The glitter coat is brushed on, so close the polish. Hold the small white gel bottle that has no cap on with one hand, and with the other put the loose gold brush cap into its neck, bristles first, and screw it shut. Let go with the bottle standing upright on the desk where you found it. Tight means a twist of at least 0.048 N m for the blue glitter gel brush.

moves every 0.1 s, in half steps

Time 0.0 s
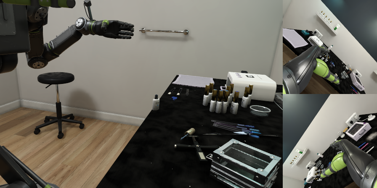C517 R474483329573507568568507427096t515488623i521606624m504606625r487607622l472604602e366521285 L477499471539511409408505461096t515512623i521394624m504394625r487393622l472396602e372538511

R502500500 L502500500
R502504500 L502504500
R502516500e500518500 L502516500e500518500
R502534500e500534500 L500532500e500534500
R500548500e498546500 L500546500e498544498
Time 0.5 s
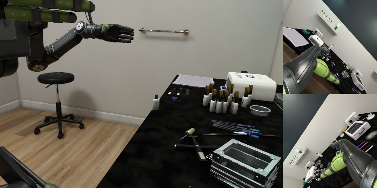C517 R474488329573507568568507427096t515488623i521606624m504606625r487607622l472604602e366524285 L477504471539511409408505461096t515512623i521394624m504394625r487393622l472396602e372542511

R500550498e496548502 L500550500e495546495
R502546500e498546502 L502548500e498544496
R502542500e500540500 L502542500e500542500
R502540500e500540498 L502538500e502540502
R502540500e500540500 L502538498e502540502
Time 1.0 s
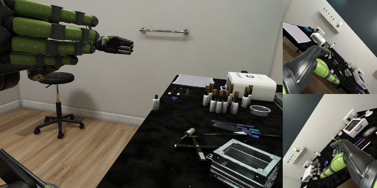C517 R474500329573507568568507427096t515488623i521606624m504606625r487607622l472604602e365536286 L477517471539511409408505461096t515512623i521394624m504394625r487393622l472396602e371554510

R502532500e504536498 L502532498e502538504
R502520500e505526495 L502520500e505528507
Re504510498
hold
hold
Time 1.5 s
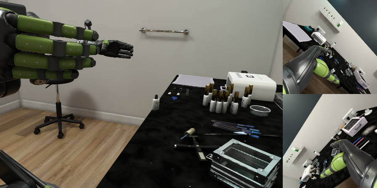C517 R474504329573507568568507427096t515488623i521606624m504606625r487607622l472604602e366542285 L477520471539511409408505461096t515512623i521394624m504394625r487393622l472396602e372559511

hold
R502500498
hold
Li501500500r500511501l500502501
Li502500500m501500500r500542494l502524507
Li502500500m502500500r502563467l506554496
Lr503550448l507561468
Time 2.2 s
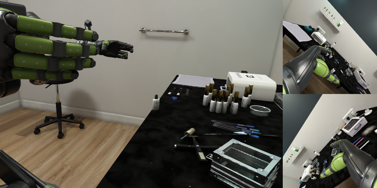C517 R474504329573507568568507427096t515488623i521606624m504606625r487607622l472604602e366542285 L477520471539511409408505461096t515512623i523395624m505394625r488438613l474424609e372559511

Ll505538455
Ll501511465
Ll500500486
Lr500500498l501500496
Rm500498500 Lr500499496l501499497
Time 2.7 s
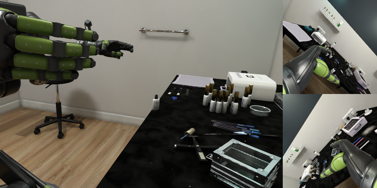C517 R474504329573507568568507427096t515488623i521606624m504606625r487607622l472604602e366542285 L477520471539511409408505461096t515512623i523394624m506394625r490460570l479462563e372559511

Ri498500500m500481499r500489501l500498501 Ll500499497
Ri496500500m500456485r500458494l502476507 Lr500500498
Ri495500500m502445462r502437467l506446496 Lr500500499
Rm502460457r503450448l507439468
Ri498500500m502483470l505462455
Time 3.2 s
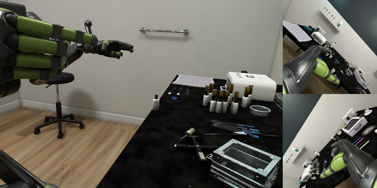C517 R474504329573507568568507427073t515488623i516605624m505548591r489543590l477549597e366542285 L477520471539511409408505461096t515512623i523394624m506394625r490460566l479461560e372559511

Rm501496487l501489465
Rm500499494l500500486
Rt500501500i500499500m500500495r500501495l500501494 Lt500499500i500501500m500501500
R513504508497500504500t500512501i500489501 L511502493502504500500t500488501i500515501m500512500
R533512524489498509500t500514501i500487501 L528506482506508499500
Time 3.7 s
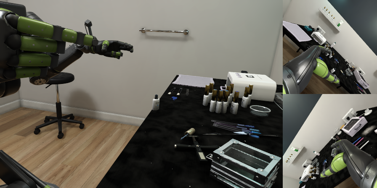C517 R474504330573509568568507427066t515491624i515601625m506544575r490540567l478538560e367541285 L477520470538511408408506462096t515509624i523399625m506397625r490460566l479461560e373559512

R557522537482498516500t500515501i500485501 L547510470508514501500t500486501i501513500m500512500
R574530547476496521500t500513500i500486500 L560516462510520501500t500489500i501511500m500512500
R579532553473496524500t500513500i500487500 L565518458512524501500t500488500i500512500m500512500
R577534555471496526500t500513500i500488500 L565520456514524500500t500487500i500512500m500512500
R573534553473496526500t500511500i500488500 L563520456514522500500t500488500i500510500m500512500
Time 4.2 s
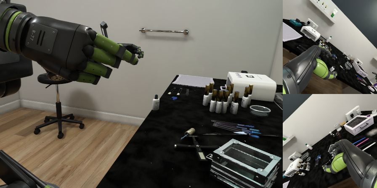C517 R492513342566537566569504428032t515514624i516578625m506544574r490540566l478539560e394540290 L492525460521521404402508481054t515488624i524421625m506418625r490460566l479461560e394554521

R571534550473496524500t500509500i500495500 L559520456514522500500t500490500i500505500m500507500
R568534548473496524500t500502500i500496500 L557520457514524500500t500498500i500503500m500505500
R566534548473496526500t500502500 L555520457514524500500t500498500m501503500
R562534547473496526500t500502499i500496499 L553520457514524498500t500498499i500503499m500503499r500500499
R560534543471496524500t501513497i501487497m500500498r500500497l501501498 L549520460514524498500t501489498i499506499m500506498r500500497l500499498
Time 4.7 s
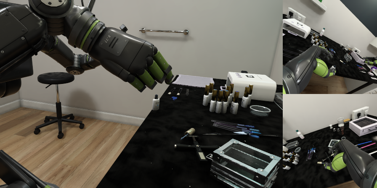C517 R510524356552566555572502430020t515522624i516571625m506544574r490540566l478539560e418532303 L507531449499533406401509504037t515480624i524428625m506427625r490460566l479461560e417547523

R557534539473496524500t500504499i500496499m500500499r500500499l500501499e568470562 L545522460514524500500t500496500i500502500m500502500r500500499l500499500
R553534540473496524500t501510498i501491498m500500498r500500498l500501498 L541522461514522500500t500493499i500503500m500504500r500500498l500499498
R547536539473496524500t499494502i499507502m500500502r500500501l500500501 L539522461514522498500t499505501i500496501m500497501r500500502l500500501
R545534535473496524500m500500502 L536520463514524498500
R542534531473496524500e544450563 L530520466514524498500
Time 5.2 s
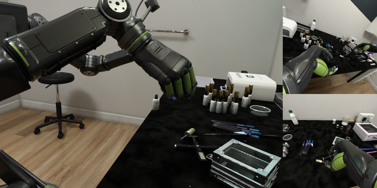C517 R524535366532588536574500433015t515526624i516568625m506543574r490540565l479539559e434523320 L518538439479545413404508527033t515476624i523428625m506429625r490460566l478461559e438546513

R538534530473496524500r500500501e540442566 L526520467514522500500i500499500
R533532524472496522500e537442570 L522522469514522500500
R529532523472496522500e534448582 L519522471514524498500
R525532519473496524500e528454593 L513524474514524498500
R518534516473496524500e523462604 L509522477514524498500
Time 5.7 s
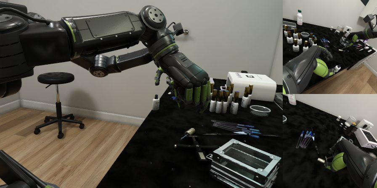C517 R533545372510599512577500437019t515523625i515570626m506544574r490540566l479539560e443508340 L523545432460555426413503549036t515478624i523428626m506428625r490460566l478461559e452543501

R511530511478498519500e509474592 L503520479512518499500
R507528505485498512500e505490574 L498520482508512499500
R502518500493500505500 L495514489504506500500
R498508498
L498498498
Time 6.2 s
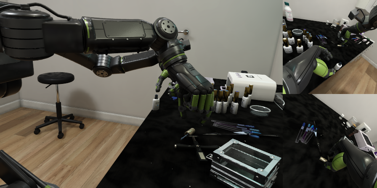C517 R535552373500600500578500438019t515523625i515570626m506544574r490540566l479539560e445505355 L523550429453559434418500558036t515478624i523428626m506428625r490460566l478461559e456542495

hold
hold
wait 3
R494496499 L496494499
hold
L496496499
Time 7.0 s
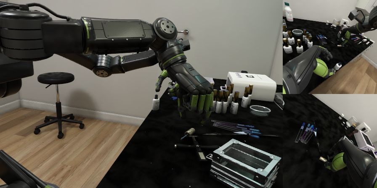C517 R534552373500600500578500437019t515523625i515570626m506544574r490540566l479539560e445505354 L523550429453559434418500558036t515478624i523428626m506428625r490460566l478461559e456542496

hold
hold
R498506500500498500500t501503500i500499500 L491504491
R498514500500496500500t501510498i501492498m500500499r500500499l500500499 L481512480
R496520500t500504500i499496500m500500499r499500500l500499500 L477518475
R498520498t500509498i500492498m500500499r500500499l500500499 L474520473
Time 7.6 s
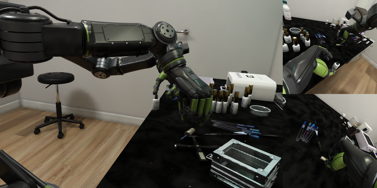C517 R534554373500600500579500439010t515529624i516565625m506544574r490540566l479539559e445507354 L520552426453559434418500558036t515478624i523428626m506428625r490460566l478461559e454544496

R498522498t499498501i499502501m500500501r500500501l500500501 L476520473
R496522499i500502501m500500501 L476520473
R496516499t500496501 L483516478
R498508498 L488510487
L493502495
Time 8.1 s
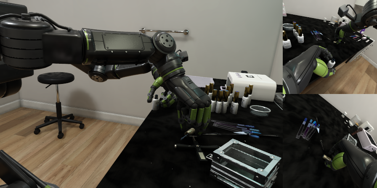C517 R535560373500600500579500439012t515528625i515567626m506543574r490540567l478539560e445510355 L516558420453559434418500558036t515478624i523428626m506428625r490460566l478461559e451548496

hold
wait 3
Lt501497500i500502500m500501500
R498500500500498500500 Lt501487498i500506499m500505499r500500498l501500499
R498502500 L500498498t501495500i500502500m500502500r500500499l501500500
R496504499 Lt501487497i500507498m500506498r500500498l501500498
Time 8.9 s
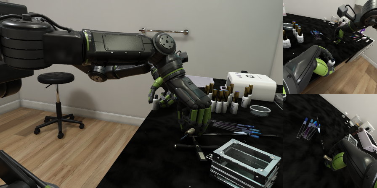C517 R535560374500600500580500439012t515528625i515567626m506543574r490540567l478539560e445510355 L516558420453559434418500558024t515470624i523432625m506431625r490460565l479461559e451548496

R496504499 Lt500505501i500500501m500500501r500500501l500500501
R498504498 Li500499501
R496504499 Li500497501
R496498499
hold
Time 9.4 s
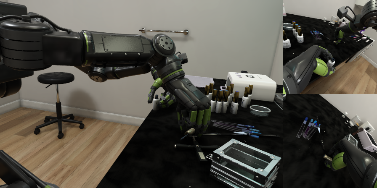C517 R535561373500600500580500440012t515528625i515566626m506543574r490540567l478539560e444510355 L516558420453559434418500558029t515475624i523431626m506431626r490460566l479461560e451548496

hold
Ri499500499
hold
hold
R498496500
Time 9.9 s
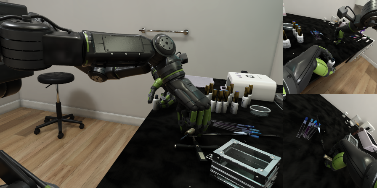C517 R535561373500600500580500439012t515528624i515566625m506544574r490540567l478539560e444510355 L516558420453559434418500558029t515475624i523431626m506431626r490460566l479461560e451548496

R498494500i500500501
hold
hold
hold
hold
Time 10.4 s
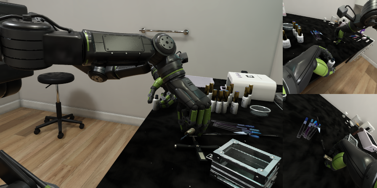C517 R535561374500600500580500439012t515528625i515566626m506543574r490540567l478539560e444510355 L516558420453559434418500558029t515475624i523431626m506431626r490460566l479461560e451548496

Rt500506500i501493500 Lt500494500i500506500m500506500
hold
Ri501493500 Lt500494500i500506500m500506500
Rt500505500i501493500 Lt500495500i500506500m500506500
Rt500503499i500496499r500500499 Lt500496500i500506500m500506500
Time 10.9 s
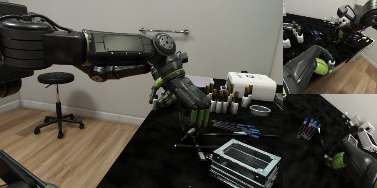C517 R535560374500600500580500439004t515533625i516559627m506543574r490540567l478539560e445510355 L516558420453559434418500558016t516469625i524438626m506438626r490460566l479461560e451548496

Rt501510497i501489496m500500498r500500498l501500498 Lt499500500i500506500m500501500
R496498499t502517494i503483493m500500497r500500497l501500497 Lt500497499i500502499m500502499
Rt502519493i503482492m500500497r500500497 Lt500489497i499504498m500505497r500500499l500500499
Rt502520493i503482493m500500497r500500497l501500497 Lt501482494i499506497m500508496r500500497l500500497
Rm500500497r500500497 Lt502479493i498509497m499510496l501500497
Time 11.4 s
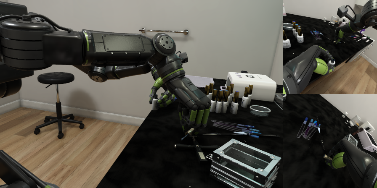C517 R535560374500600500580500439001t515534624i516557625m506544571r490540563l479539557e444510355 L516558420453559434418500558012t515468625i524442625m506440625r490460565l479461559e451548496

Rm500500497r500500497l501500498 Lr500500497
Rm500500497r500500497l500500498 Lr500500497l501499498
Ll500500498
Rm500500497r500501497l500500498 Lr500500497l500500498
Lr500500497l500500498
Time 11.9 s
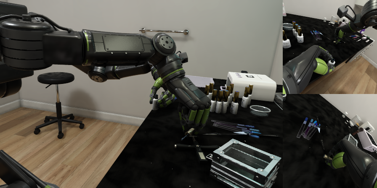C517 R535560374500600500580500439001t515534624i516557626m506544567r490540559l479539554e445510355 L516558420453559434418500558012t516467624i523441626m506440626r491460561l479460555e451548496

Rm500500497l500501498
R496496499 Lr500499497l500499498
R496480500505498495500m500501498r499501499l500501499
R494460503515496492500
R491452505525494487500e497480428 Lr499499499l500499499
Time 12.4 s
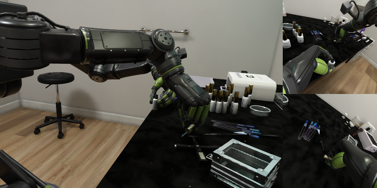C517 R534557374502600505581501441002t515534624i516557626m507545563r490541557l478540552e444509349 L516558420453559434418500558012t516467624i523441626m506440626r491459557l479459552e451548496

R487454512530494484500m500500499r500501499l500501499
R484460518534492484500
R483460524536492483500 Lt501481493m500509496r500498499l500500499
R481464529534492482500
R480466533534492482500
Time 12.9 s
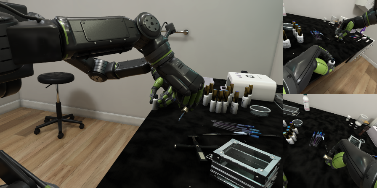C517 R531546381516592535585505447002t515534624i516557626m507545563r490542556l478541551e441509330 L516558420453559434418500558011t516467624i523441626m506440626r490457556l478458551e451548496

R478470537534492482500
R479472539534492484500
R477476543534492484500
R477478545534492482500
R476482547534492482500
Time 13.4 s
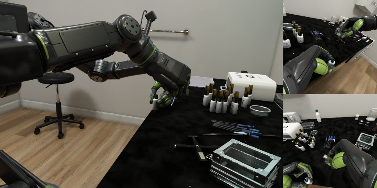C517 R526539393526574563589506456002t515534624i516557626m507545563r490542556l478541551e436516321 L516558420453559434418500558011t516467624i523441626m506440626r490457556l478458551e451548496

R476484547534492482500
R476488549534490482500
R476492549534490482500
R476496549534492484500
R476498549534492484500
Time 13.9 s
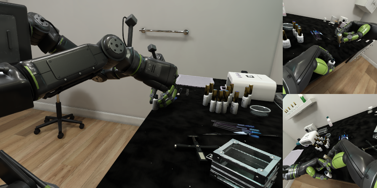C517 R520535408529546584594504465002t515534624i516557626m507545563r490542556l478541551e432530320 L516558420453559434418500558011t516467624i523441626m506440626r490457556l478458551e451548496

R478502549534492482500
R479506545534492482500e472584538
R482506534527494487500e474570535
R488504520517496492500
R495500509509498495500
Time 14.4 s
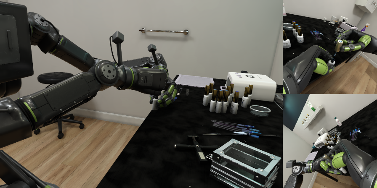C517 R515535418528519594596500472002t515534624i516557626m507545563r490542556l478541551e426547328 L516558420453559434418500558011t516467624i523441626m506440626r490457556l478458551e451548496

hold
R498498498
hold
hold
hold
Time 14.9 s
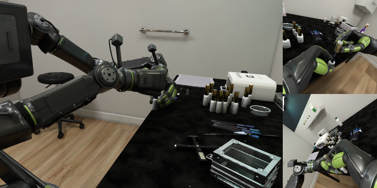C517 R515535419528517595596500472002t515534624i516557626m507545563r490542556l478541551e426548328 L516558420453559434418500558011t516467624i523441626m506440626r490457556l478458551e451548495

hold
R498500498
R496504499504500501500
R494508499506502503500
R496508499
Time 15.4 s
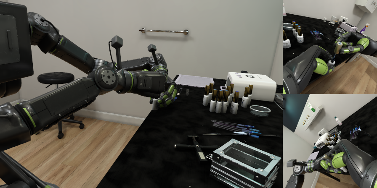C517 R515537419528516595596502471002t515534624i516557626m507545563r490542556l478541551e425549329 L516558420453559434418500558011t516467624i523441626m506440626r490457556l478458551e451548495

R498506500 Lt500481493i499510496
R498508498
R496510499
R496508497
R498498498
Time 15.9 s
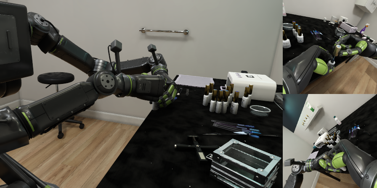C517 R515539418528515595596502471002t515534624i516557626m507545563r490542556l478541551e424551329 L516558420453559434418500558011t515467624i524442625m506440626r490457556l478458551e451548495

hold
hold
hold
hold
hold
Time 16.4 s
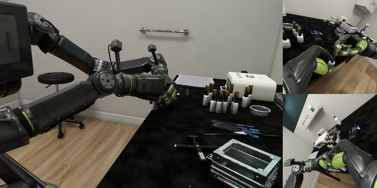C517 R515539419528515595596502471002t515534624i516557626m507545563r490542556l478541551e424550329 L516558420453559434418500558011t515467624i524442625m506440626r490457556l478458551e451548495

hold
R498496500
R498494500
R498494502
hold
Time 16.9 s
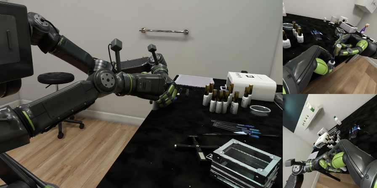C517 R515538419528515595596502471002t515534624i516557626m507545563r490542556l478541551e424550329 L516558420453559434418500558011t515467624i524442625m506440626r490457556l478458551e451548495

hold
R496500499
R496504499
R498506496
R498506496
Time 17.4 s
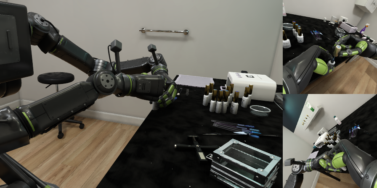C517 R515539419528515595596502471002t515534624i516557626m507545563r490542556l478541551e424551329 L516558420453559434418500558011t515467624i524442625m506440626r490457556l478458551e451548495

R498508496 Lt502481494
R498510496
R498510496
R496508497
R496508497
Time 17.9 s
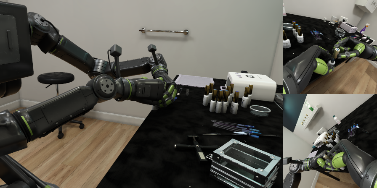C517 R514542418528515595596502471002t515534624i516557626m507545563r490542556l478541551e423552329 L516558420453559434418500558012t515468624i524442625m506440625r490457556l478458551e451548495

R497508494
R497508494
R498508496
R498510496
R498510496
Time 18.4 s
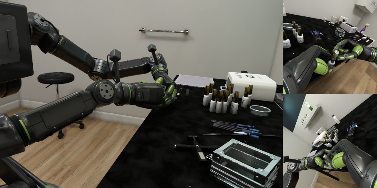C517 R514545417528515595596502471002t515534624i516557626m507545563r490542556l478541551e422553329 L516558420453559434418500558012t515468624i524442625m506440625r490457556l478458551e451548495

R498508496
R498508496
R498510496
R498510496
R498510496
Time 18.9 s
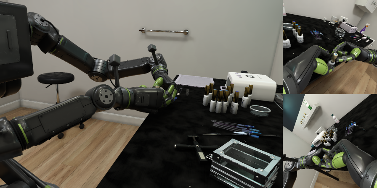C517 R514548417528515595596502471002t515534624i516557626m507545563r490542556l478541551e420555329 L516558420453559434418500558012t515468624i524442625m506440625r490457556l478458551e451548495

R498506496
hold
R498498498
hold
hold
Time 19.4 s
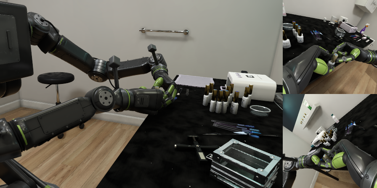C517 R514549417528515595596502471002t516534624i516557626m507545563r490542556l478541551e420555329 L516558420453559434418500558011t515468624i524442625m506440625r490457556l478458551e451548495

hold
hold
hold
Ri503483493r500501500
R498498498498498500500t500509497i501492497
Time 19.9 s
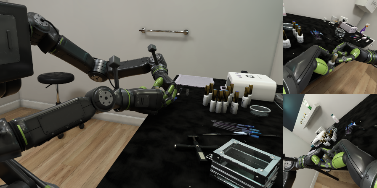C517 R514549417528515595596502471002t516534624i516557626m507545563r490542556l478541551e420555329 L516558420453559434418500558011t515468624i524442625m506440625r490457556l478458551e451548495

R498496498494498501500t500499500i499500500r500499500
R500492500482494500500t500498500i499502500r500499500
R500490502472490499500t500496500i500504500
R502488502466488500500t500492500i500510500m500499503r500499502l500499502
R500488502464488500500i499509500m500500504r500499504l500499503
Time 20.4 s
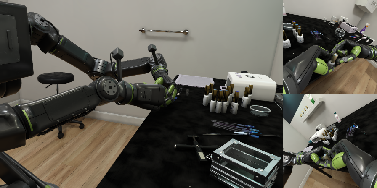C517 R514548417522533592597498477009t516529625i516562626m507545563r490542556l478541551e427543324 L516558420453559434418500558011t515468624i524442625m506440625r490457556l478458551e451548495

R500486502464488500500t499498500i499505500m500499508l501498506
R500488502464486500500r500499506
R500488502464486500500m500501504
R499488504464488500500t500501500m500500502r500500504l500500503 Lt502480493m500508497
R499490504464488500500m500500502r500500502l500500502
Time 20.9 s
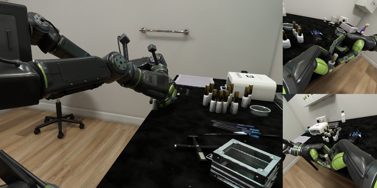C517 R514547417512562578599492490014t515527625i515567626m507544571r490540564l479539558e436521322 L516558420453559434418500558011t515468624i524442625m506440625r490457556l478458551e451548496

R499490504464488498500r500500502
R500490504464488498500m499500502l500500501
R499490506464488500500
R499490506466488500500
R499490506466488500500m500500501
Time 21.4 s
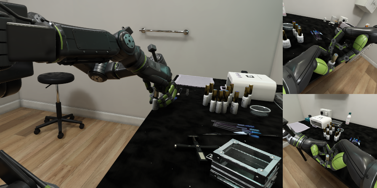C517 R514547418505584554599491504013t515527625i515567626m506544574r490540566l478539559e440505329 L516558420453559434418500558012t516468624i524442625m506440626r490457556l478458551e451548496

R499492506464488500500
R499492506464488500500
R499492506464488500500
R499492506464488500500e510490549
R499494506466488500500
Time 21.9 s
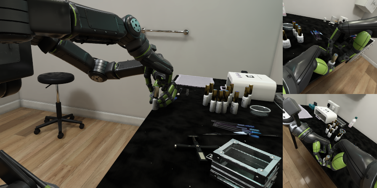C517 R515546418501597524598495518013t515527625i515567626m506543574r490540566l478539559e443497341 L516558420453559434418500558012t515467624i524442625m506440626r490457556l478458551e451548496

R499496504466488500500
R499494504470490500500e504490546
R497496504478492499500e504504536
R498498500488496499500
hold
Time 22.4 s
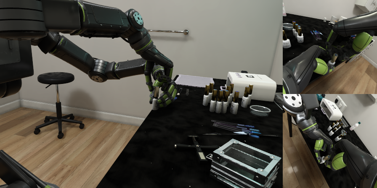C517 R515545419500600500596500527013t515527625i515567626m506543574r490540566l478539559e444496350 L516558420453559434418500558012t516467624i524442625m506440626r490457556l478458551e451548496

R498496498
hold
hold
hold
hold
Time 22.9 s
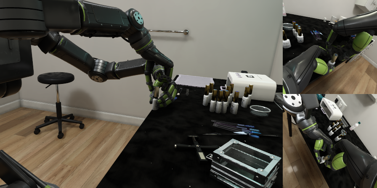C517 R515545419500600500596500526013t515527625i515567626m506543574r490540566l478539559e444496350 L516558420453559434418500558012t516467624i524442625m506440626r490457556l478458551e451548496

R498498502t500504499i500495499
R499498504t501509498i501491498m500500498r500500498l501500499
R499496504t500503499i500496499m500501500r499500500l501500500
Rt501506498i501494498m500500498r500500499l501500499
Rt500497501i500503501m500500501r500500501l500500501
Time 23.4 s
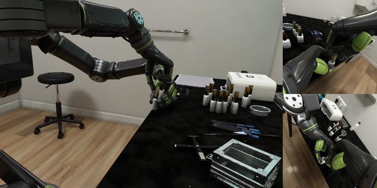C517 R515545419500600500596500527005t515532623i516561624m506544573r490540565l479539559e444496351 L516558420453559434418500558011t516467624i524442625m506440626r490457556l478458551e451548496

R498498498i499504501
Rt502516494i503485494m500500501
Rt501504498i501496498m500500501r500500501l500500501
Rt500495500i500505500m500501502r500500502l500500502
Rt496494500i502506500m500501503r500500503
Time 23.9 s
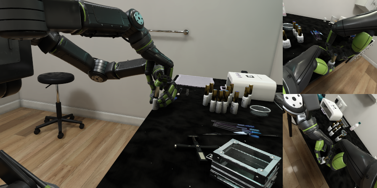C517 R515545419500600500596500526005t516532623i517560623m506544575r490540567l478539561e444496351 L516558420453559434418500558011t516467624i524442625m506440626r490457556l478458551e451548496

Rt491498500i507503500m500501503r500500503l501500502
Rt488503500i511497500 Lt503480493
Rt489506500i510494500m500500502r500500502l500500502
Rt496508500i504493500
Rt506512499i497489498
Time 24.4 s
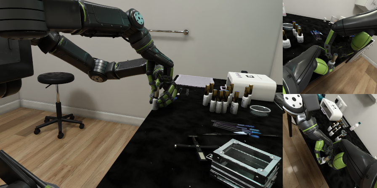C517 R515545419500600500596500526002t502534623i529558624m506544578r490540570l479539563e444496351 L516558420453559434418500558012t516467624i524442625m506440626r490457556l478458551e451548496

Rt512515497i492485495m500501501r500501501
Rt515510498l500500501
hold
Rt513509497i497491496m500500501r500500501
Rt512512496i497490495
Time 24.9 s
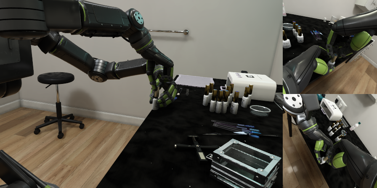C517 R515545419500600500596500526000t508536624i524555624m506545580r490541572l478539565e444496351 L516558420453559434418500558011t516467624i524442625m506440626r490457556l478458551e451548496

Rt512513494i497489494
Rt511514494i496487494
Rt511515493
Rt510516493
Rt509518493
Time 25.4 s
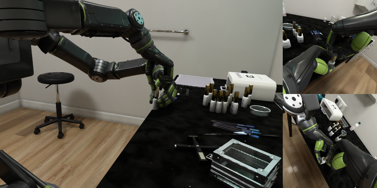C517 R515545419500600500596500526002t514534623i518557624m506545580r490541572l479539565e444496351 L516558420453559434418500558011t516467624i524442625m506440626r490457556l478458551e451548496

Rt503499500i497503500
Rt501497500i497505500
Rt501494500i498507500
Rt499496500i500505500
Rt493498500i505502500
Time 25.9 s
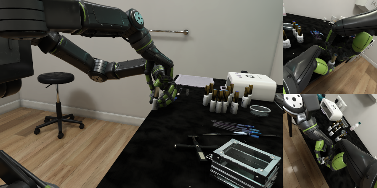C517 R515545419500600500596500527010t517529623i516564624m506545580r490541572l479539565e444496351 L516558420453559434418500558011t516467624i524442625m506440626r490457556l478458551e451548495

Rt488502500i510498500
Rt487506500i512494500l500501501
Rt492507500i508493500
Rt501510499i500490498
Rt510514497i494486495
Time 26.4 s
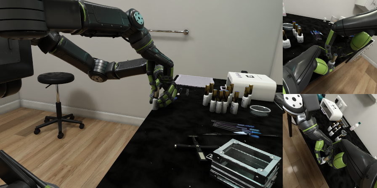C517 R515545419500600500596500526000t503536623i528556624m506545580r490541572l478540566e444496351 L516558420453559434418500558011t516467624i524442625m506440626r490457556l478458551e451548495

Rt513516496i493484494
Rt513509498i495490496
hold
Rt513510497i495490495
Rt513512495
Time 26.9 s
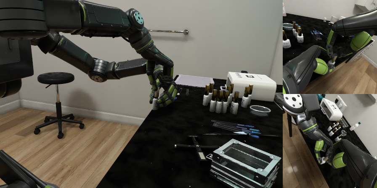C517 R515545419500600500596500526000t507537623i524554624m506545580r490541572l478540566e444496351 L516558420453559434418500558011t516467624i524442625m506440626r490457556l478458551e451548496

Rt513513494i496489494
Rt512515493
Rt511516493i497487493
hold
Rt508518493i500485494
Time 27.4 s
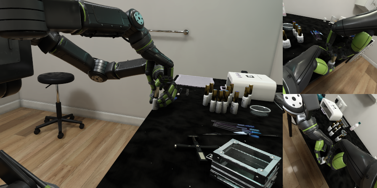C517 R515545419500600500596500526002t515534623i517557623m506545580r490541572l478540566e444496351 L516558420453559434418500558011t516467624i524442625m506440626r490457556l478458551e451548496

Rt502498500i498504501
Rt501495500i498507501
Rt500494500
Rt495496500i503504500
Rt490500500i509500500
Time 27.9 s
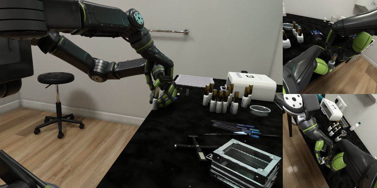C517 R515545419500600500596500526011t516529623i516564624m506545580r490541572l478540566e444496351 L516558420453559434418500558011t516467624i524442625m506440626r490457556l478458551e451548496

Rt487505500i512496500
Rt489506500i510494500
Rt497509500i503492499 Lt501480493
Rt507513498i496487496
Rt513516497i493484494
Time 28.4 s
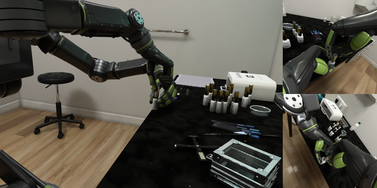C517 R515545419500600500596500526000t505538623i527554623m506545580r490541572l478540566e444496351 L516558420453559434418500558011t516467624i524442625m506440626r490457556l478458551e451548496

Rt514509498i494489496
hold
Rt512509497i495490495
R498500498t512512495
Rt512513494i496489494
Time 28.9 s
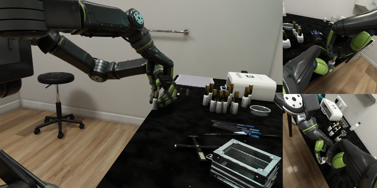C517 R515545419500600500596500526000t509536624i523555624m506545580r490541572l478540566e444496351 L516558420453559434418500558011t516467624i524442625m506440626r490457556l478458551e451548496

Rt512515494i497488494
Rt511516493i497487493
hold
Rt508518493i500486494
Rt502499500i499503501
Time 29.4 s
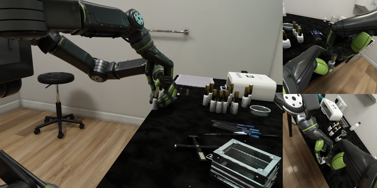C517 R515545419500600500596500526003t516534623i517557623m506545580r490541572l478540566e444496351 L516558420453559434418500558011t516467624i524442625m506440626r490457556l478458551e451548496

Rt501496500i499506501
Rt500495499i498507500
Rt498496500i501505500
Rt492499500i506501500
Rt487503500i511497500
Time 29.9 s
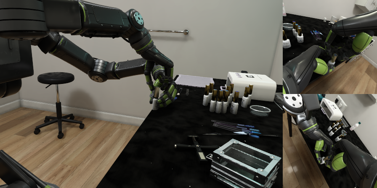C517 R515545419500600500596500526011t514529623i518565624m506545580r490541572l478540566e444496351 L516558420453559434418500558011t516467624i524442625m506440626r490457556l478458551e451548496

Rt487506500i511494500
Rt493507500i506493500
Rt504511499i499490498
Rt511515497i493485495
Rt513515496i493484494
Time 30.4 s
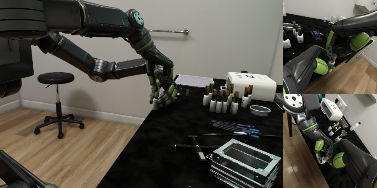C517 R515545419500600500596500526000t506539623i526554623m506545580r490541572l478540566e444496351 L516558420453559434418500558011t516467624i524442625m506440626r490457556l478458551e451548496

Rt513508498i496490496
Rt513509498i496491496
Rt513510496i496490494
Rt513512495i496489494
Rt512513494i496488494
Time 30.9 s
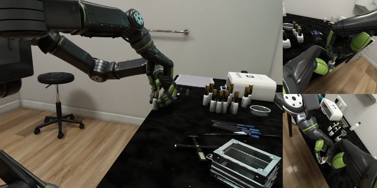C517 R515545419500600500596500526000t509536623i523556624m506545580r490541572l478540566e444496351 L516558420453559434418500558011t516467624i524442625m506440626r490457556l478458551e451548496

Rt511515494i496487494
Rt511516493
hold
hold
Rt501497500i499504501
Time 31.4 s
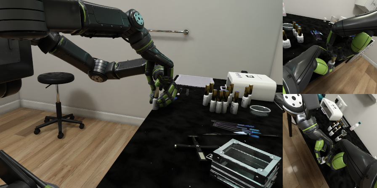C517 R515545419500600500596500526002t517534623i517557624m506545580r490541572l478540566e444496351 L516558420453559434418500558011t516467624i524442625m506440626r490457556l478458551e451548496

Rt500494500i498507500
Rt499495500i499507500
Rt494497500i504504500
Rt489501500i510499500
Rt487505500i512495500
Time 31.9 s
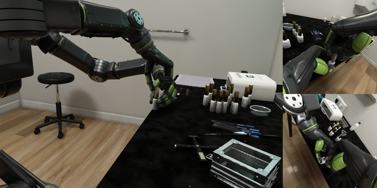C517 R515545419500600500596500526011t511529623i521564624m506545580r490541572l478540566e444496351 L516558420453559434418500558011t516467624i524442625m506440626r490457556l478458551e451548496

Rt491507500i509493500
Rt499510500i501491499
Rt508514498i495487496
Rt512516496i492484494
Rt514509498i495490496
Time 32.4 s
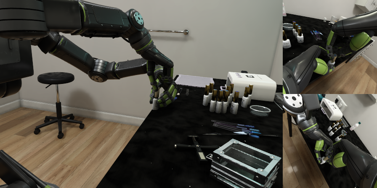C517 R515545419500600500596500526000t506540623i525553623m506545580r490541572l478540566e444496351 L516558420453559434418500558011t516467624i524442625m506440626r490457556l478458551e451548495

Rt513508498
Rt513509497i496490495
Rt513511495 Lt502480493m499509496
Rt513513494i496489494
Rt511515493i496487493
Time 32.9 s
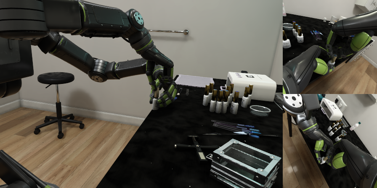C517 R515545419500600500596500526000t511535623i522556624m506545580r490541572l478540566e444496351 L516558420453559434418500558011t516467624i524442625m506440626r490457556l478458551e451548496

Rt510516493
Rt509517493
Ri501486494
Rt501499500i499503501
Rt500495500i499506501
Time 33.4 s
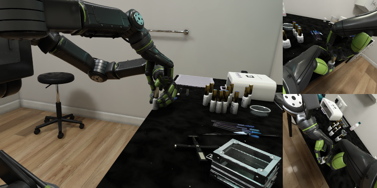C517 R515546419500600500596500526003t517534623i516558624m506545580r490541572l478540566e444496351 L516558420453559434418500558011t516467624i524442625m506440626r490457556l478458551e451548496

R496498500t499494500i499507501
Rt496496500i502504500
Rt491500500i508501500
Rt488504500i512496500
Rt488507500i511494500
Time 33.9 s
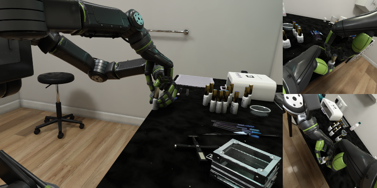C517 R515546420500600500596500526009t508530623i523563625m506545580r490541572l478540566e444496351 L516558420453559434418500558011t516467624i524442625m506440625r490457556l478458551e451548496

Rt495508500i504493499
Rt505512499i497489497
Rt512515496i493484494
Rt514510498i494488496
Rt513508498
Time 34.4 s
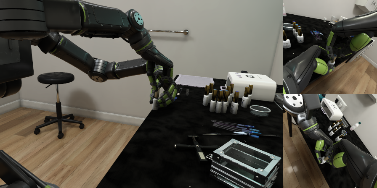C517 R515546420500600500596500526000t506539623i525553623m506545580r490541572l478540566e444496351 L516558420453559434418500558011t516467624i524442625m506440625r490457556l478458551e451548496

Rt513509497i496490495
Ri496489494
Rt512513495
Rt511514494i495488494
Rt511516493
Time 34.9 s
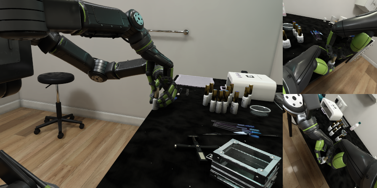C517 R515546419500600500596500526001t511535624i521556624m506545580r490541572l478540566e444496351 L516558420453559434418500558011t516467624i524442625m506440625r490457556l478458551e451548496

hold
Rt508518492
Rt502499499i499503500
Rt501497499i499505500
Rt501495500i499507500
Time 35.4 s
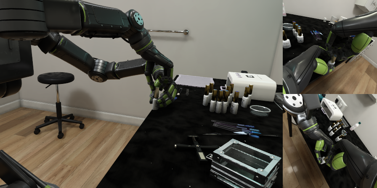C517 R515546420500600500596500527005t516532623i516560624m506545580r490541572l478540566e444496351 L516558420453559434418500558011t516467624i524442625m506440625r490457556l478458551e451548496

Rt499496500i500505500
R498498498t493498500i505502500
Rt488502500i510498500
Rt487506500i512494500
Rt492507500i507493500
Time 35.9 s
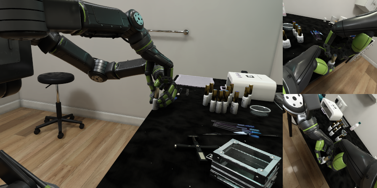C517 R515546419500600500596500526007t505531623i526562624m506545580r490541572l478540566e444496351 L516558420453559434418500558011t516467624i524442625m506440625r490457556l478458551e451548496

Rt501510499i500490498
Rt510514498i494486496
Rt513515496i493484494
Rt513509498i495490496
hold
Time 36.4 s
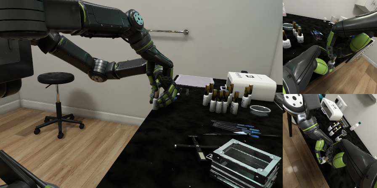C517 R515546419500600500596500526000t507539623i526553623m506545580r490541572l478540566e444496351 L516558420453559434418500558011t516467624i524442625m506440625r490457556l478458551e451548496

Rt513509497i495490495
Rt513511495i495490494
Rt513513495
Rt512515494
Rt511516493i498487494
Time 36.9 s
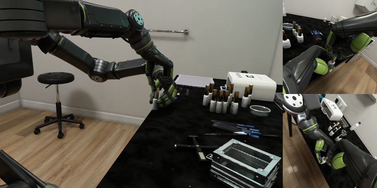C517 R515546419500600500596500526001t512535623i521557624m506545580r490541572l478540566e444496351 L516558420453559434418500558011t516467624i524442625m506440625r490457556l478458551e451548496

Rt509517493
Rt509517493i499485494
Rt504497500i497504501
Rt504494500i497507501
Ri498507500
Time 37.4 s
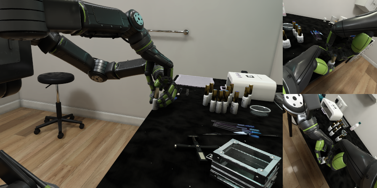C517 R515546420500600500596500527006t516532623i516560624m506545580r490541572l478540566e444496351 L516558420453559434418500558011t516467624i524442625m506440625r490457556l478458551e451548496

Rt496497500i503504500
Rt490500500i509500500
R498498498t487504500i512496500
Rt489506500i510494500
Rt497509500i503492499
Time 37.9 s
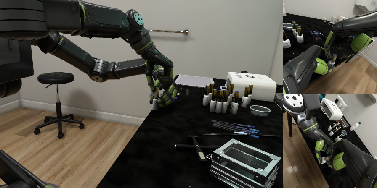C517 R515546419500600500596500526006t503532623i528560624m506545580r490541572l478540566e444496351 L516558420453559434418500558011t516467624i524442625m506440625r490457556l478458551e451548496

Rt507513499i496488497
Rt513516496i493484494
Rt514509498i494489496
Rt513508498
Rt513509497i496490495
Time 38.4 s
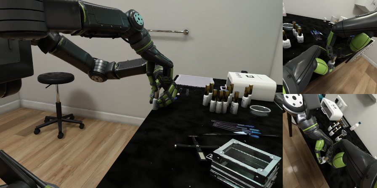C517 R515546419500600500596500526000t506538623i524554624m506545580r490541572l478540566e444496351 L516558420453559434418500558011t516467624i524442625m506440625r490457556l478458551e451548496

Rt513511496i497490495
Rt514512495i497490494
Rt514513494i496489494
Rt514514494
Rt514515494i497488494
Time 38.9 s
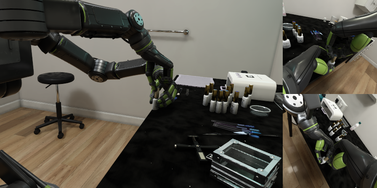C517 R515546419500600500596500527000t507536622i520555623m506545580r490541572l478540566e444496351 L516558420453559434418500558011t515467624i524442625m506440626r490457556l478458551e452548495

hold
Rt510515495i499489495
Rt510508497i499497498
Rt511497500i499507501
Rt511494501i498510502
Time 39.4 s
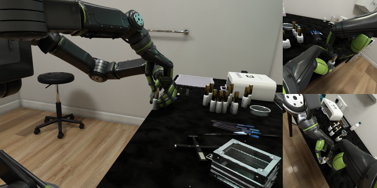C517 R515546420500600500596500527003t510533622i516557623m506545580r490541572l478540566e444496351 L516558420453559434418500558011t515467624i524441625m506439626r490457556l478458551e452548495

hold
Rt501496500
Rt499499500i500502500
Ri501501500
Rt500500501i500500501m500500499
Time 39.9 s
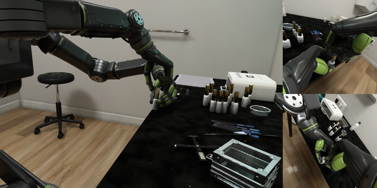C517 R515546419500600500596500526012t516528623i516565624m506545580r490541572l478540566e444496351 L516558420453559434418500558011t516467624i524441625m506440626r490457556l478458551e451548496

Rt499500501i499500501m500499498r500500496l500499497
Rt499500501i499500501m500499498r500500494l500500495
Rt499501501i500498500m500499495l500499495
Rt500504500i501495500m500499496
hold
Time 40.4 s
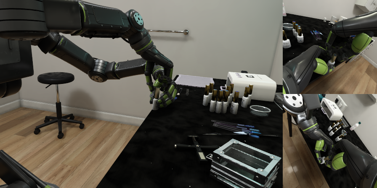C517 R515546419500600500596500526009t515529624i515563625m506544575r490541566l478539560e444496351 L516558420453559434418500558011t516467624i524441625m506440626r490457556l478458551e451548496

Rt500505500i500496500
Ri500495500
Rt500503500
Rt500501499i500498499
Rt501508497i502492497m500500498r500500498l501501498
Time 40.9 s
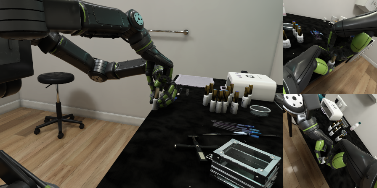C517 R515546419500600500596500526003t515533624i516559626m506544575r490541566l478539560e444496351 L516558420453559434418500558011t516467624i524441625m506440626r490457556l478458551e451548496

Rt501515495i502485494m500500497r500500497
Rt502519494i503482493m500500497r500500497l501500497
Rt502518494m500500497r500500497l501500497
Rt502519493i504481492m500500497r500500497
Rm500500497r500500497l500500498
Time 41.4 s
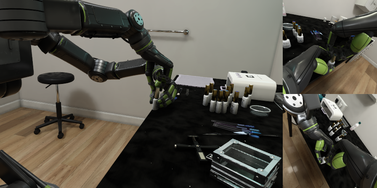C517 R515546419500600500596500526000t515535624i517558625m506544570r490540562l479539556e444496351 L516558420453559434418500558011t516467624i524441625m506440625r490457556l478458551e451548496

R498498498500516500500i502480491m500500497r500500497l500500498
R498498498500536500500t501511496i498490496m500500497l500500498 Lt499481493i497512496m500509496
R500496498500546498500t502506498i498495498m500500497r500501497l500501498e502500536
R500496498498550498500t502496502i499507503m500500503r500500502l500500502e499510540
R498498496498546500500t502499503i499503503m500500508r500500507l500499506
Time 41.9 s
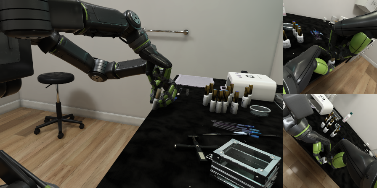C517 R515546420500600500600500496000t513540622i517550623m506544567r491541559l479540553e444496357 L516558420453559434418500558011t518466624i523439626m506440625r490457556l478458551e451548495

R496498499500538500500t502501502 Lt497482493i498514495
R498498496500526500500t501504501i500499501
R500498496500512500500t501505499i500496499
Rt502514495i502488495m500500498r499500499l500501499
R498498498t503521492i504481492m500500497r499500497l501500497
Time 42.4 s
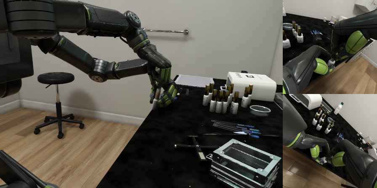C517 R515546419500600501597500476000t514540625i517550625m506544574r490541565l479539559e444496362 L516558419453559434418500558011t517466624i523439626m506440625r490457556l478458551e452548495

Rt503524490i504479490m500500497r500500497l501500497
R498498498500500500500t502514495i502488495m500500497r500500497l501501497 L498498498
Rt501502499i500501500m500500497r500500497l501501498
Rt502501499i500502500r500500498l500500499
Rt502495500i499509501m500500501r500500501l501500501 Lt497482494m500508497
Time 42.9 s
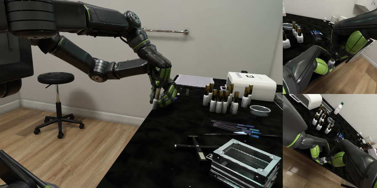C517 R515546419500600501597500476000t513539624i517551625m506544569r490540561l479540555e444496363 L516558419453559434418500558011t517466624i523440626m506440625r490457556l478458551e452548495

Rt501488500i498515501m500500505r500500502l500499504
Rt501486500i498517500
Rt500490500i498514500m500500503r500500502l500500503
Ri499506500r500500502 Lt499480493i498510497
Ri500501500r500500502l500500501
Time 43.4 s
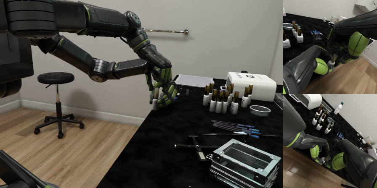C517 R515546419500600500597500476016t515526624i515569626m507544574r490540564l479539559e444496362 L516558419453559434418500558011t514467624i523442625m507440626r490457556l478458551e451548495

Rr500500502
hold
hold
Lt501480493
hold
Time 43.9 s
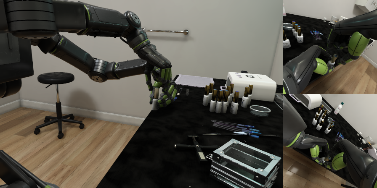C517 R515546419500600500597500476016t515525624i515569625m507544574r490540566l479539560e444496363 L516558419453559434418500558011t514467624i523442626m507440626r490457556l478458551e451548495

hold
hold
hold
hold
hold
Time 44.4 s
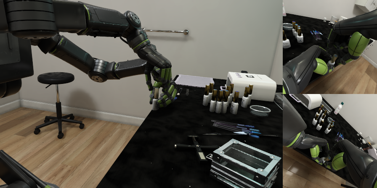C517 R515546419500600500597500476016t515525624i515569625m507544574r490540566l479539560e444496363 L516558419453559434418500558011t514467624i523442626m507440626r490457556l478458551e451548495

hold
R496498499500482500500t500503499i500497499 Lt502480493
R496498497500464500500t501510498i501490498m500500498r500500498l500500498
R497498494500456498500t500504499i500497499m499500500r499500500l501500500
R498498496500458498500t501509498i501492498m500500498r500500498l500500498
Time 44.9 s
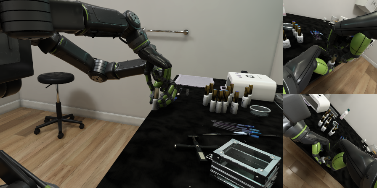C517 R515546419500600500600500497007t515531623i516562624m506544573r490540565l479539559e444496356 L516558419453559434418500558011t514467624i523442626m507440626r490457556l478458551e452548495

R496498499500472500500t501515496i502486496m500500497r500500497l501500497
R496498499502486500500t502517495i503484495 L498498500
R498498498t501512497i502489497m500500497r500500497l501501497
Rt500506499i500495499m500500497r500500497
Rt499500500i499501500m500500497l500500498
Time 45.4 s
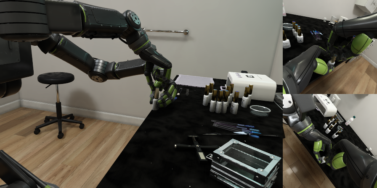C517 R514546419500600501599499511002t516535623i517559624m506544569r490540561l479540555e444497353 L516558419453559434418500558011t514467624i523442626m507440626r490457556l478458551e452548495

Rt499499500i499502500m500500497r500501498l500501498
Rt500501500i500499500m500500499l500501499
Rt500506499i501495499m500500499l500501499
Rt500507498i501493498m500501498r500501499l500501499
Rt500508498i501493498r500501498l500501498 Lt503481493i499510496
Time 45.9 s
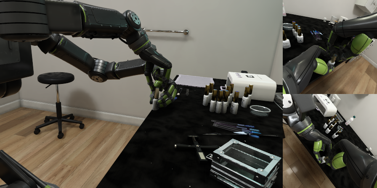C517 R514546419500600501599500511002t516534624i516559624m507544565r490541558l479541553e444497353 L516558419453559434418500558011t514467624i523442626m507440626r490457556l478458551e452548495

R498498498500502500500t500509497i501491497m500501498
R498498498500508500500t500510497r499501498
R498498498500514500500m500500499
R498498500500520500500m500500499
R498498498500522500500t501507498i501494498r500501499
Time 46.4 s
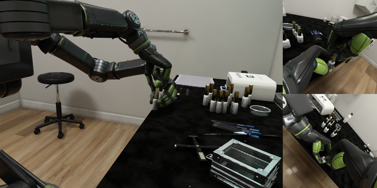C517 R515546419500600500600500501002t515535623i516559624m507545563r490542556l478542551e444496355 L516558419453559434418500558011t515467624i523441626m507440626r490457556l478458551e452548495

R498498498500522500500t501505499i500495499
R498498498500520500500
hold
Rt502507498i501494498
hold
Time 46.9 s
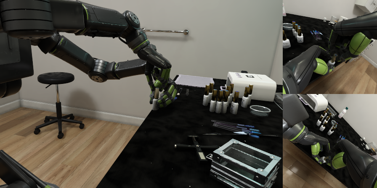C517 R515546419500600501599500488003t514534624i516559624m507545563r490543556l478542551e444496358 L516558419453559434418500558011t515467624i523441626m507440626r490457556l478458551e452548495

Rt503508498i501493498
hold
hold
R498498498500504500500t503509497i501492497
R498498498500510500500t503510497i502491497
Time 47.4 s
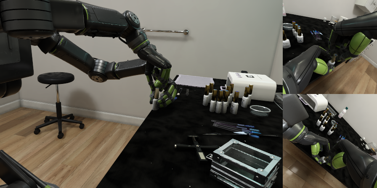C517 R515546419500600500599500487002t515535624i516559624m507545563r490543556l478542551e444496358 L516558419453559434418500558011t515467624i523441626m507440626r490457556l478458551e452548495

R498500498500518500500i501491497
R496498499500524500500t503511497i501490497
R496498499500524500500t503512496
R498498498500520500500t504514496i502487496
R498500498500512500500t505516495i502486495
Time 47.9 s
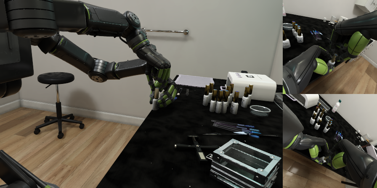C517 R515546419500600501595500469001t513535624i516558624m507545563r490543556l478542551e444495364 L516558419453559434418500558011t515467624i523441626m507439626r490457556l478458551e452548495

Rt506518494i503484494
Rt506518493
hold
hold
Rt503509497i500492497 Li498511496m499510496
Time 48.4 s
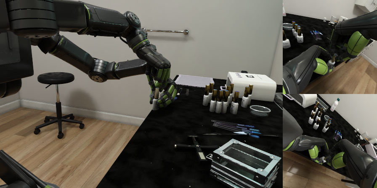C517 R515546419500600500595500468001t514536623i517558625m507545563r490543556l478542551e444495364 L516558419453559434418500558011t515467624i523441626m507439626r490457556l478458551e452548495

Rt500499500i499500500
Rt500498500i500502500
Rt500496500i500504500
Rt500496500i500504500
Rt500497500i500503500
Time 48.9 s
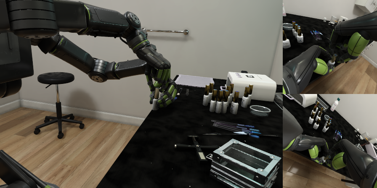C517 R515546419500600500595500468007t513531624i517562625m507545563r490543556l478542551e444495364 L516558419453559434418500558011t515467624i523441626m506440626r490457556l478458551e452548495

hold
Rt501498500i499501500m500499505r500499502l500500502
R498496498500492500500t501498501i499502501m500498507r500498506l500499504
R498496500500476500500t501498501m500498508r500499504l501497504
R498496500500450500500i499501500m500498504r500497504l501498505
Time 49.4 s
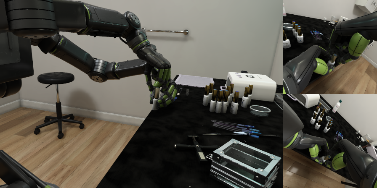C517 R515546419500600500597500475011t514528624i516566626m507543569r490541560l478540555e444495362 L516558419453559434418500558011t515467624i523441626m506440626r490457556l478458551e452548495

R498498498500422500500t501499500m500500503r500498504l500500503
R498498496502406498500i499501500m500500502l500500503
R498498498502406498500
R498496500502418500500m499501502r500500502e501516474
R500496500502452500500r500501501l501500501 Lt503481494
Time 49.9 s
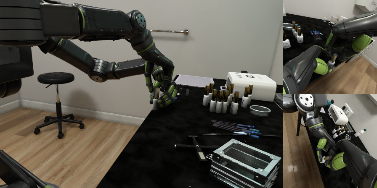C517 R514546419499600500587501549012t515527624i515567626m507543573r490539565l478539559e444499348 L516558419453559434418500558011t515467624i523441626m506440626r490457556l478458551e451548495

R498496500502482498500r500501501
R496498500r500501501
hold
hold
R500498498t500505500i501494500
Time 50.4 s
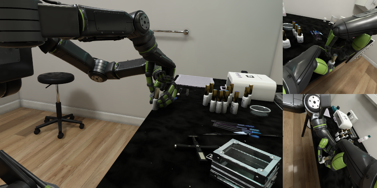C517 R515546419500600501583499556013t515527624i515567626m506543574r490540566l479539559e444499347 L516558419453559434418500558011t516467624i523441626m506440626r490457556l478458551e451548495

hold
R498498498i501494500
R498498498500502500500t500504500i500494500
R498498498500504500500t500504500i500494500
R498498498500510500500t500499500
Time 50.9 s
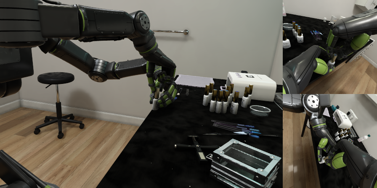C517 R515546419500600501584500555004t515533625i516559626m506543574r490540566l479539559e444499347 L516558419453559434418500558011t516467624i523441626m506440626r490457556l478458551e451548495

R498498498500520500500t500507498i501492497m500500499r500500499
R498498498500532500500t501515495i502486494m501500497r500500497l500500497
R498498498500536500500t502522492i503482492
R498496498498536500500t503521492m500500497r500500497
R498496498498532500500t504521493i503482493m500500497r500500497l501500498
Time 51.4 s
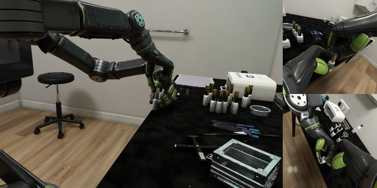C517 R515546419500600500595500530001t513534624i516557625m507544571r490540563l479539557e444496350 L516558419453559434418500558011t516467624i523441626m506440626r490457556l478458551e451548495

R498496498500526500500t505520493m500500497l501501498e502500520
R498496498500516500500m500500497r500500497l501501498
R498498498500508500500t506520493m500500497r500500497l500500498e501514506
hold
Rt507520493m500500497r500501498l500500498
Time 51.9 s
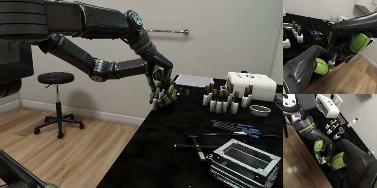C517 R515546419500600501599500517001t512534624i516557625m507544567r490540559l479540554e444497352 L516558419453559434418500558011t516467624i523441626m506440626r490457556l478458551e451548495

hold
hold
R498496498500514500500m500501498r499501499l500501499
R498496498500528500500
R496498499500530498500
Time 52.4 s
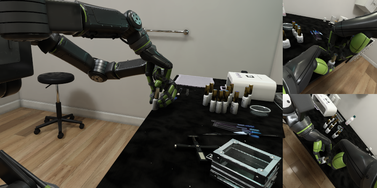C517 R515546419500600500600500508002t512534624i516556625m507545563r490541557l478541552e444496354 L516558419453559434418500558011t516467624i523441626m506440626r490457556l478458551e451548495

R496496499500524500500t509520493r500501499l500501499 Lt501482494
R498496498500516500500
R498498498500508500500
R498496498500504500500
Rt511521493r500501499
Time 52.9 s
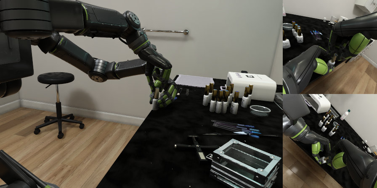C517 R515546419500600501600500495002t511534624i516556625m507545563r490542556l478542551e444496356 L516558419453559434418500558012t515467624i523441626m506440626r490457556l478458551e452548495

hold
hold
hold
hold
Rt512521492i503483493
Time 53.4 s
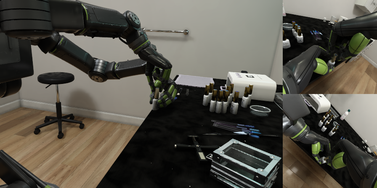C517 R515546419500600501600500495002t512534624i516556625m507545563r490543555l478542551e444496357 L516558419453559434418500558012t515467624i523441626m506439626r490457556l478458551e452548495

hold
hold
Rt505511497i501491497
Rt499500500i500499500 Lt504482494m499511495
Rt499498500i500502500
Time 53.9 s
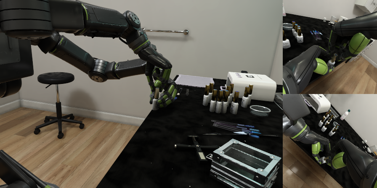C517 R515546419500600501600500495003t512533624i516557626m507545563r490543555l478542551e444496357 L516558419453559434418500558012t515467624i523441626m506439626r490457556l478458551e452548495

Rt500496500i500504500
Rt501490500i499512500m500500502r500499502l500499501
Rt502490500i499516499m500501504r500498506l501497503 Lt501481494m500508497
Rt502493500i499511499m500500505r500499504l500499504
Rt502498500i500504500m500498508r500497504l500499503
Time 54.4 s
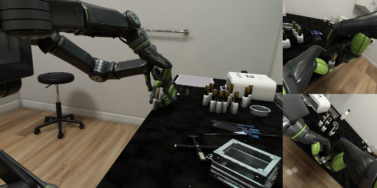C517 R515546419500600501600500494021t513523624i515572625m507545567r490541560l478540554e444496357 L516558419453559434418500558011t517467625i523441626m506441625r490457556l478458551e451548495

Ri500499500m500498507r500499505l501499505
Rt501500500 Lt500481493
R498496498i500499500r500501503l501500504
R498494498r500500502
R498488498l500500501
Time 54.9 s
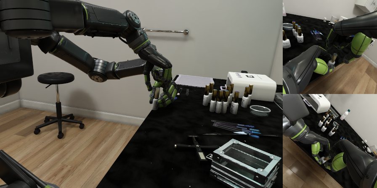C517 R515546419500600501600500494020t515522624i515572625m507543574r490540565l479539559e444495357 L516558419453559434418500558011t517467625i523441626m506441625r490457556l478458551e451548495

R496480499
R496480499
Lt499481494
R498496498
hold
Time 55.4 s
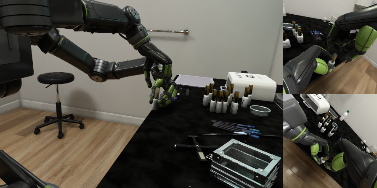C517 R515543419500600501600500494020t515522624i515572625m507543574r490540566l479539560e444494356 L516558419453559434418500558011t516468625i523442626m506441625r490457556l478458551e451548495

hold
R489462493500500498500 Lt500490497i499505498m500504498
R478428487503500494500 Lt501500500i500499500m500501500
R463418478508500485500 Lt500502500i500498500m500498500
R448430472513500476500 L498496500t500504500i500496500m500496500
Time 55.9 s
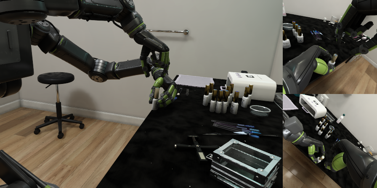C517 R511532416506600503600495494020t515522624i515572625m507543574r490540566l479539560e443487349 L516558419453559434418500558015t516470625i523440626m506440626r490457556l478458551e451548495

R437442465515500472500 L505488507t499509500i500489500m500489500r500501502l500501501
R431456464513500474500 L512478519t499514499i500485500m500485500r500504504l501503503
R436470468512500480500e479494432 L522460534t499509500r500501505l501502505
R448480474508500485500 L530444545m500495500r500501503
R470490486 L532434544r500499504l500500502
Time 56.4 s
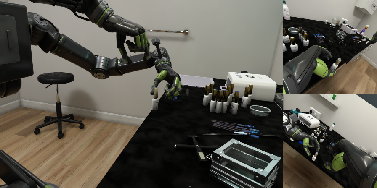C517 R496521408527595514596474492020t515522624i515572625m507543574r490540566l479539560e437483329 L520550426453559434418500558043t515482625i523425626m506425626r490459561l479461555e455543496

R489496495502500498500 L529432539i501500500r500500503l500499503
L522438530r500499503
R498500498 L515450520502500500500r500500502l500500503
L505470509
Lr500501501
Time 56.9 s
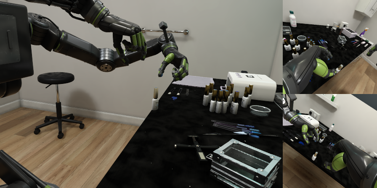C517 R495521408528595515596473492020t515522624i515572625m507543574r490540566l479539560e437483327 L526537433453559434418500558042t515482625i524425626m506425626r490459565l478461559e460535496

Lr500501501l501500501
hold
hold
hold
hold
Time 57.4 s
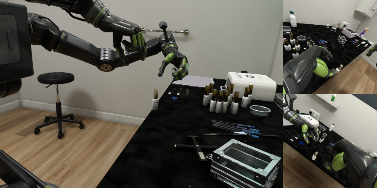C517 R495521408528595515596473492020t515522624i515572625m507543574r490540566l479539560e437483327 L526537433453559434418500558042t515482625i524425626m506425626r490460566l479461560e460535496

hold
hold
hold
hold
hold
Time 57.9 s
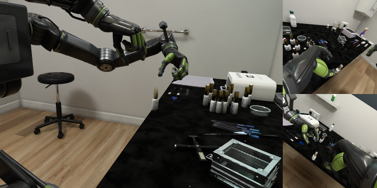C517 R495521408528595515596473492020t515522624i515572625m507543574r490540566l479539560e437483327 L526537433453559434418500558042t515482625i524425626m506425626r490460566l479461560e460535496

hold
hold
hold
hold
hold
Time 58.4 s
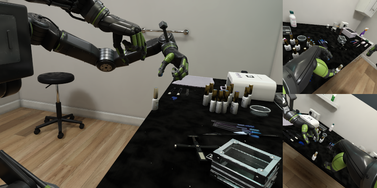C517 R495521408528595515596473492020t515522624i515572625m507543574r490540566l479539560e437483327 L526537433453559434418500558042t515482625i524425626m506425626r490460566l479461560e460535496

hold
hold
hold
hold
hold
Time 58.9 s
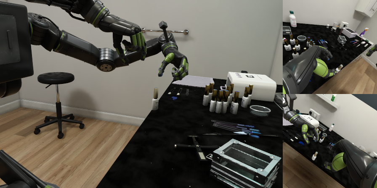C517 R495521408528595515596473492020t515522624i515572625m507543574r490540566l479539560e437483327 L526537433453559434418500558042t515482625i524425626m506425626r490460566l479461560e460535496

done
